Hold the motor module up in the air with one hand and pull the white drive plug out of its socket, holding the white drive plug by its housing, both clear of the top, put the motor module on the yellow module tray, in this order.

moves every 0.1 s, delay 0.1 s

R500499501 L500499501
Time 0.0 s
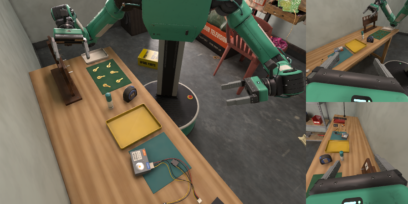C549 R423623418530547417416471453110e403664528 L573629374406534504515531594110e664650445

R500497501 L500497501
R500492501e500492499 L500492501e499493499
R500484501e500485500 L501485501e499485500
R501477501e499478500 L501478501e500479499
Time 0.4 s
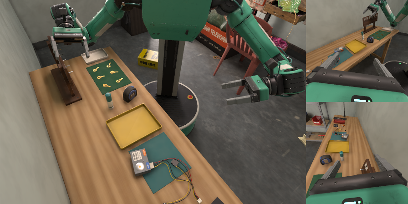C549 R422621418530547417416471453110e403663528 L573627374406534504515530594110e664649445

R501473502e496475498 L500473501e500477497
R500473501e496476497 L500473501e499477497
R500477501e499478498 L500476501e499479499
R500479501e500479500 L500479501e499479500
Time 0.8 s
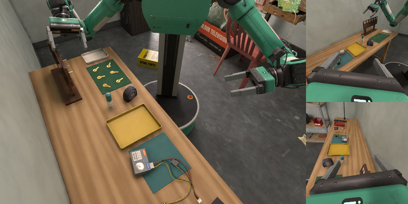C549 R422610418530547417416471453110e402653527 L573617374406534504515530594110e664640444

R501479501e501479500 L500479501e500479500
R500478501e500478500 L501478502e500478500
R500477501e500478500 L501477501e499478499
R500477501e500478500 L500477501e499478499
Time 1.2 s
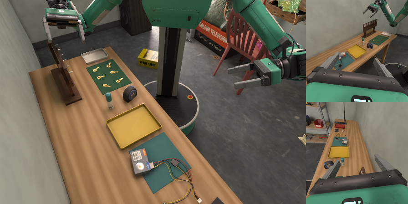C549 R422601418530547417416471453110e402644528 L573608374406534504515530594110e664631444

R501477501e500478499 L500477501e499478499
R501480501e501479501 L500480501e499479500
R500485502e504483503 L501485501e499482502
R500493502e503491502
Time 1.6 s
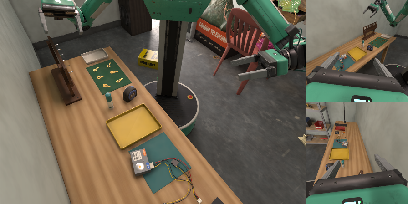C549 R423593418530547417416471453110e403635528 L573599374406534504515530594110e664621444

hold
L500499501
hold
hold
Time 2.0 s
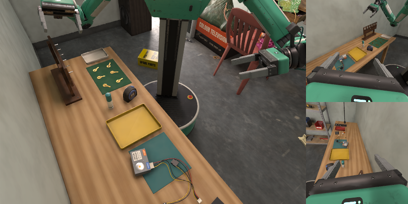C549 R423592418530547417416471453110e404633528 L573598374406534504515530594110e664619445

R514502489
R527507476
R535514467
R536519464
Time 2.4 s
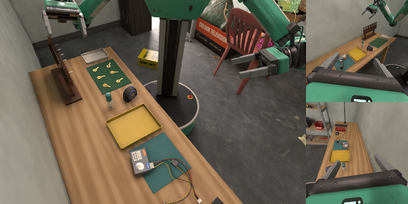C549 R430594411530547417416471453110e402632525 L573598374406535504515530594110e664619445

R536523464502502499500e502505464
R535526465505503499497e506508458
R534528466507504499500e511510454
R533530465509505499500e517513451
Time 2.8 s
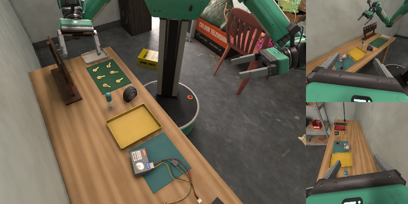C549 R444605395528551419415474454107e402633511 L573598374406535504515530594110e664619445

R533531465509505499500
R533531465509505499500
R532532466509505499500
R531533467510505499497
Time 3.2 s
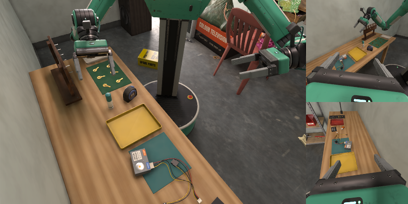C549 R458618380523561424411481458107e410639492 L573598374406534504515530594110e664619445

R531534467510505499500
R530533466509505499500
R530534466509505498500
R529535467509506498500e538506468
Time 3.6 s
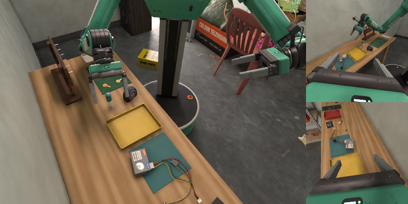C549 R471632365519570432408488462104e423643476 L573598374406534504515530594110e664619445

R529536467509506499500e539504470
R528536468509505499497e534499470
R527537468509505499500e519489468
R524538470509505499496e508481466
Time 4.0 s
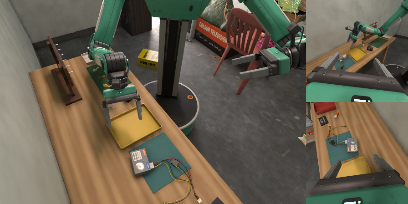C549 R483648351516579441406495468101e438644463 L573598374406534504515530594110e664619445

R518535473508505499500e506481469
R513530479507504498500e505484475
R507517489e503489485
R502505497e501495494
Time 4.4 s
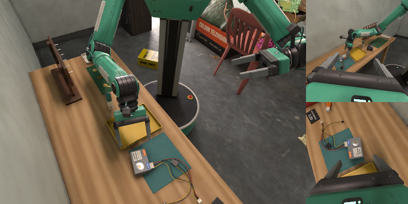C549 R491662340514585449404499473100e441637450 L573598373406534504515530594110e664619445

hold
hold
hold
hold
R499499501
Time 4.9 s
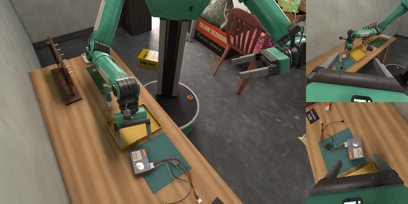C549 R491662340514585449404500473100e441636449 L573598374406534504515530594110e665619445

R498498502
hold
R499499501
hold
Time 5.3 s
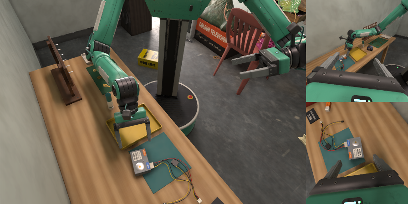C549 R491662340514585449404500473100e440636450 L573598374406534504515530594110e664619445

hold
R503511494500500500497
R506522487500499500489
R507526485
R505523487500499500491
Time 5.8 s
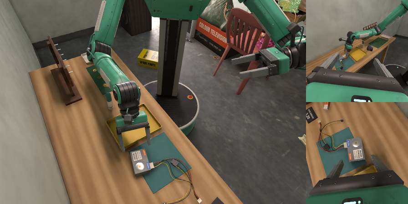C549 R492667337515585449404500473089e443636448 L573598374406534504515530594110e664619445

R503517491500500500500
R501511494e504495493
R500505497
hold
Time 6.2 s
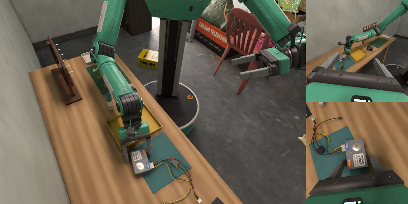C549 R494675333515585449404500472080e446635445 L573598374406534504515530594110e664619445

hold
R500499502500500500460
R499499501500500500460
R499499501500500500460
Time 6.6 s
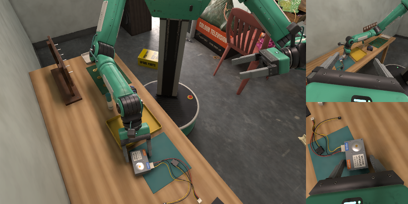C549 R494676332514585449404500472072e446635445 L573598374406534504515530594110e665619445

R499499501500500500490
R499499501500500500490
R499499501500500500490
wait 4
R500491501 L489507496495498497490
R500484501500500499500 L480515490490496494481
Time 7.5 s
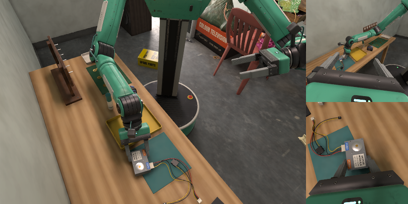C549 R494676332514585449404500472060e446635445 L573598374406534504515530594110e664619445

R502479500503499497500 L473520486487494492500
R502480502506499495500 L471522484486493490491
R504478502508498493500 L470523482486493490500
R505479502509498492500 L471523482486493490492
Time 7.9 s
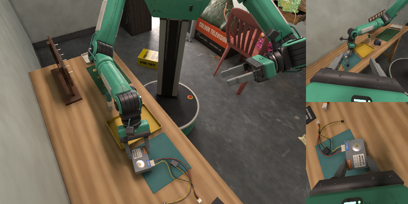C549 R495669332518587453404504471060e446632442 L564606368411544491513544589082e661621442

R506478501510498492500 L471523482485493490500
R506478501510498492500 L471523483485493490491
R506477501509498492500 L472523482485492490500
R506478502509498493500 L472523482485492490491
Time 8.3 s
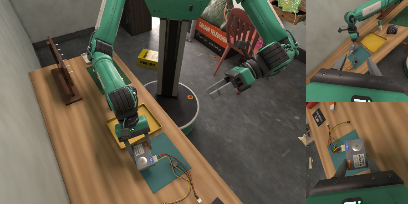C549 R497660332529590467407520470060e447627437 L551617360419552473512560579065e654624438

R506481502508498493500 L472522482485493490500
R505483501507498494500 L472522481485493490491
R504486501506499495500 L473522480485492491500
R504487501505499496500 L473522480485492491492
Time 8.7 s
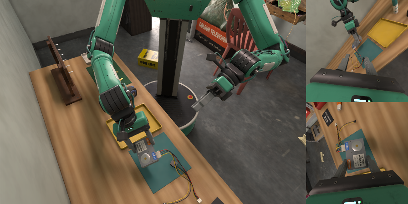C549 R500653333539589479410532471060e449621432 L540626352430554454515574565047e644628434

R502492501 L474521481486493490500
L474521480486493490491
L475520479486492490500
L477519480486493491500
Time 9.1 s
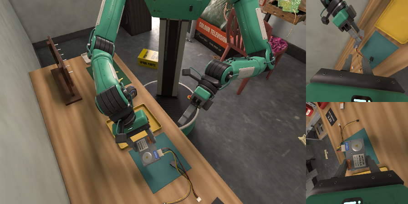C549 R501650332543589483412537471060e451619430 L529635343442551437520584550030e630635432

L481516482488494492500
L487512484491495494500
L493506491494497496500
hold
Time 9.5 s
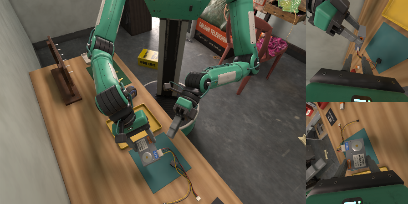C549 R501650332543589483412537471060e451619430 L520642335453545424526589537030e616640433

hold
L501499501
hold
hold
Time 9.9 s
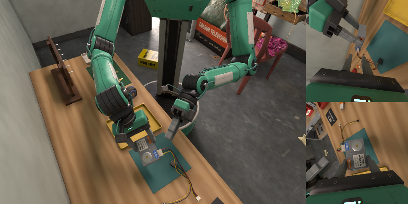C549 R501650332543589483412537471060e451619430 L520643334454544423527590535030e615640433

hold
hold
L501498501
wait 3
L496503496500499500496
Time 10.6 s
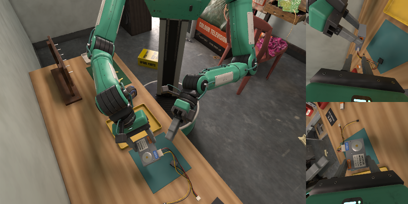C549 R501650332543589483412537471060e451619430 L520643334454544423527590535030e615640433

L492507491499498500500
L490509488499498500500
L491509487499498499500
L491507488e486495491
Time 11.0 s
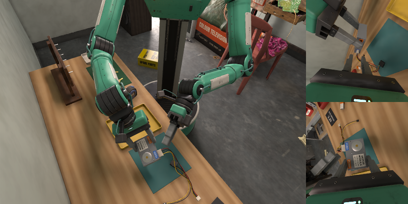C549 R501650332543589483412537471060e451619430 L517646330456544421526590535026e610641432

L492506489
L495505491
L496503494
hold
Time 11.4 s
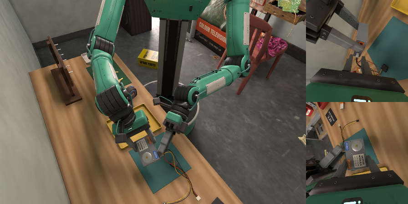C549 R501650332543589483412537471060e451619430 L514649325457544421527590535026e606639430

hold
hold
L501500501500500500474
hold
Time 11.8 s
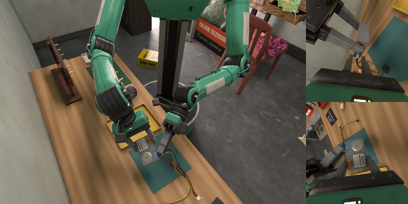C549 R501650332543589483412537471060e451619430 L513649325457544421527590535026e605639430

L500499501
hold
hold
hold
hold
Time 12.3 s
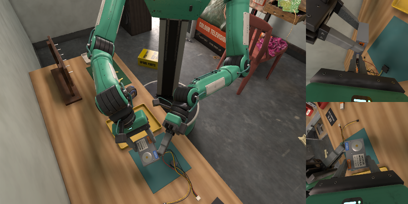C549 R501650332543589483412537471060e451619430 L514649325457544421527590535007e605639430

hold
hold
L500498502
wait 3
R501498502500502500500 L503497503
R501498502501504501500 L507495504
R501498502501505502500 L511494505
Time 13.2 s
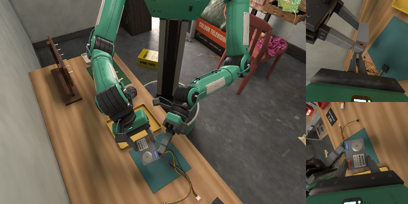C549 R501650333543589483412537472060e450619430 L514649325457544421527590535007e605639430

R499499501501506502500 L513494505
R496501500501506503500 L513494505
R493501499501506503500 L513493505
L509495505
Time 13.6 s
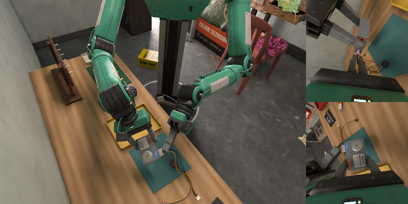C549 R502650333540590483409536478060e451619430 L518647326457544421527590535009e609639430

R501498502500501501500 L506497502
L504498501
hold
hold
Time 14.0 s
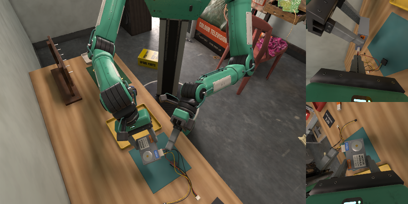C549 R502649333539590482409535478060e451619430 L520647327457544421527590535001e611640431

hold
L500499501500500500500
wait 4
L501498501500500500521
hold
hold
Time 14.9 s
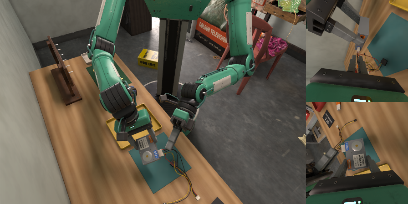C549 R502650333539591482409535479060e451619430 L520647327457544421527590535019e611639431

R500498501
L502496506501499501500
L507491513503498502500
L509489516506496503500
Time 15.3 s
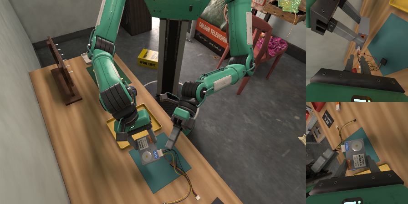C549 R502650333539591482409535479060e451619430 L520646328457545422526589537022e611640431

L507490513511494506500
R500499501499500499500 L504492509515493508503
R500500500497499499500 L502492507516493508500e491496492
R499500500495499498500 L501491506516492508505e489494491
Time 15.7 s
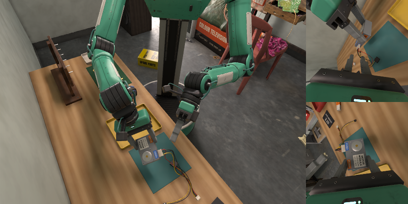C549 R502650333539590482409535479060e451619430 L523642333459554426514583553025e611641433

R500500501494498498500 L500490505516492508500
R500501501493498498500 L498490503516492508503
R500502500492498497500 L496491500516493508500
R499502499491498497500 L495493497516493508500
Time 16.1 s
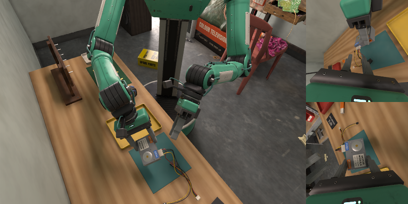C549 R502651333542587475410535473060e449622433 L523639334460565436498569572031e606639430

R499502500491498497500 L494496495516492508500
R500502500491498497500 L494498494516492508505
R500502500491498497500 L494500494516492508500
R500501500492498498500 L494502495516493508500
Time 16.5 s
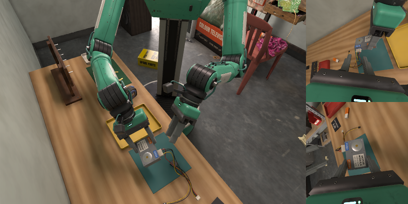C549 R501652332546581465413535466060e446627437 L520637331459575448482549585036e597636425

R500500501493498498500 L495503496516493508500e485489490
R500500500494498498500 L496505496515492508500
R500500501495499498500 L497506497515492508500
R500499501 L497507499514493507500
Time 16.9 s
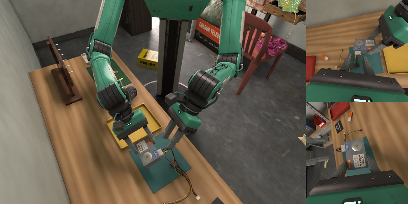C549 R501653332550577459415534460060e445630441 L518640329455580461467526591036e591632422

R500499501 L498506499513494506500
L500504500509496504500
hold
hold
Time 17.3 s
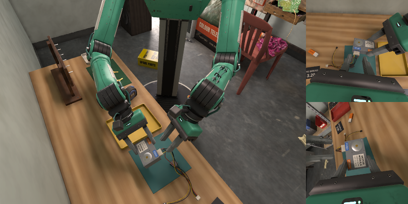C549 R501653331550576458415534460060e444631442 L518642328451582471459508591036e586630420

hold
L500499501500500500500
hold
R502498502
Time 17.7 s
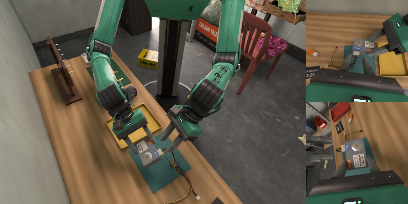C549 R501653332550576458415534460060e444631442 L518642328451582471459508591036e586630420

hold
hold
hold
L499506499500500501500
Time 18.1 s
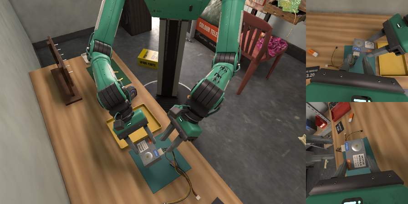C549 R501653332550576458415534460060e445631442 L518642328451582471459508591036e586629420

L496512497
L494513496
L494511496
L496508497
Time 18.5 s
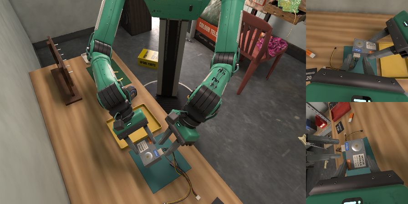C549 R501653332550576458415534460060e445631442 L516647326450582471459507591036e585630421

L497505498
L498501500
L499500501
hold
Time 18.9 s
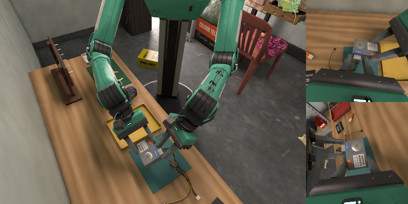C549 R501653332550576458415534460060e445631442 L514649325450582471459508591036e583629420

L501499501500501501464
hold
L501499501500500500500
hold
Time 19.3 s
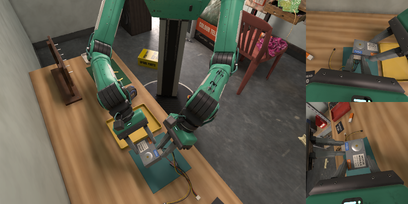C549 R501653332550576458415534460060e445631442 L514649325450581471460507591023e583629420

R500498501
R500498501499500500500
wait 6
R501498502500501500500 L505497503
R501498502500502500500 L508496504
R500498502501504500500 L510495505
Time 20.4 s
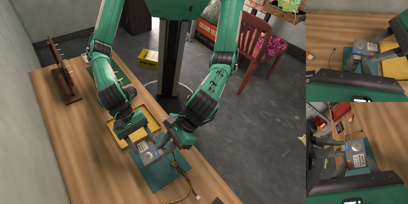C549 R502653332550576458415534460060e445631442 L515649325450581471459508591023e584629421

R498499501501505501500 L512495506
R496500500501506501500 L512495506
R493501499 L511495505
R492501498501506502500 L509495504
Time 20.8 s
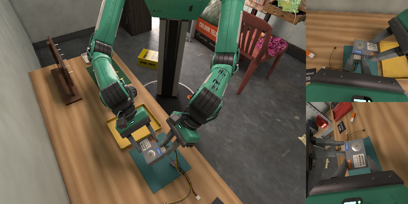C549 R504652333551575458415535460060e445632442 L517648326449581471459508591023e586631422

L508496503
hold
hold
hold
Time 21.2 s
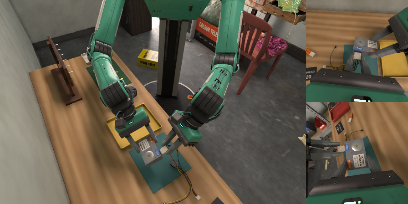C549 R502653332548577457413534464060e445631442 L519648327450581471460507591023e587631422

hold
hold
hold
hold
R489499514499499502500 L496508501500502503500
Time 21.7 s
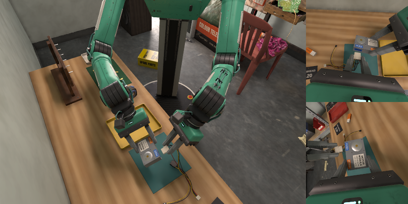C549 R502653332547577456413534465060e445631442 L519648327450582471460507591023e587631422

R479500528498498504500 L492519501500504506500e499502502
R474503541497496508500e472512528 L487527499500505507500e496502502
R477506548497493511500e471512531 L483529497500505508500e491499500
R481511552497492513500 L481531497500506508500
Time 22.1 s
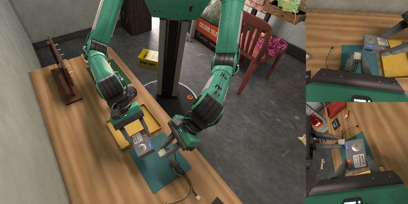C549 R495654342543578456412527462060e437635450 L516655326444578474463505593023e586632423

R484516552496493513500 L483531496500506508500
R488523549496493513500 L485530497500504506500
R490528542497493512500 L488528498499503504500
R494531531498495509500 L493522499
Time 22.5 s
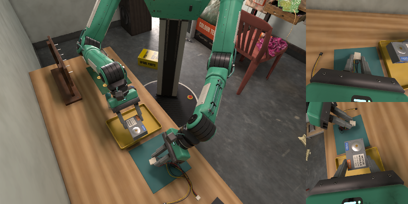C549 R488661363532583455412508452060e425639466 L509668324434572479470500596023e581631422

R497529519499497505500 L497516500500500501500
R499523510 L500508500
R500516505 L501502501
R501508503
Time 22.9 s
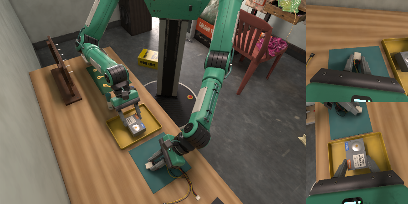C549 R485673372527585455415500448060e421641474 L506676324432571480472500596023e578629421

hold
hold
hold
hold
hold
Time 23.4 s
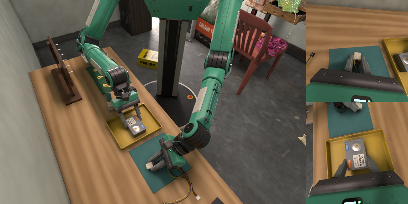C549 R485675372527585455415500448060e421642475 L507676324432571480471500596023e578629421

hold
L502499501
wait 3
R500500501500500500520 L501498501500500500520
hold
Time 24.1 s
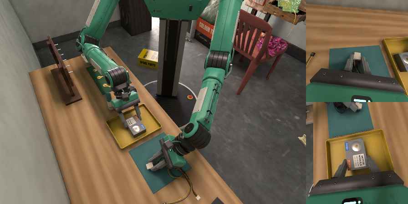C549 R485675372527585455415500448060e421642475 L507676324432571480471500596026e578629421

hold
hold
R502492502 L504491502
R502480504 L509478503
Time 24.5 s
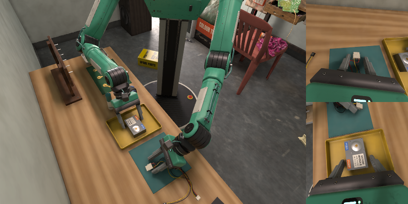C549 R485675372528585455415500448080e421642476 L507676324432571480471500596043e578629421

R504467508 L516464505
R508460512e500496493 L520455507
R511460513 L520452507
R512465512 L518457505
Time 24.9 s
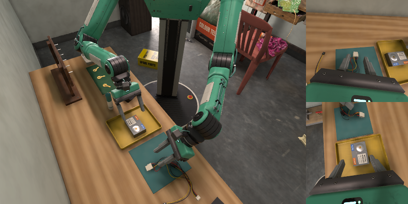C549 R487662376528585455415500448080e420640474 L513660326432571480471500596043e583632423

R510476509 L513470504
R506489505 L506486502
R502497502 L501496502
hold
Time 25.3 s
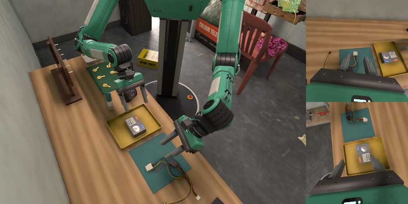C549 R490654378527585455415500448080e420639472 L517650327432571480471500596043e587632422

hold
hold
hold
hold
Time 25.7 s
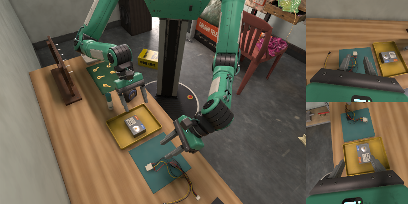C549 R490654378528585455415500448080e420639471 L517650327432571480472500596043e587632422

hold
L501499501
hold
hold
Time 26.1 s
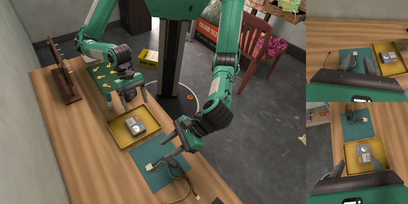C549 R490654378528585455415500448080e420639471 L517650327432571480472500596043e587632422

done
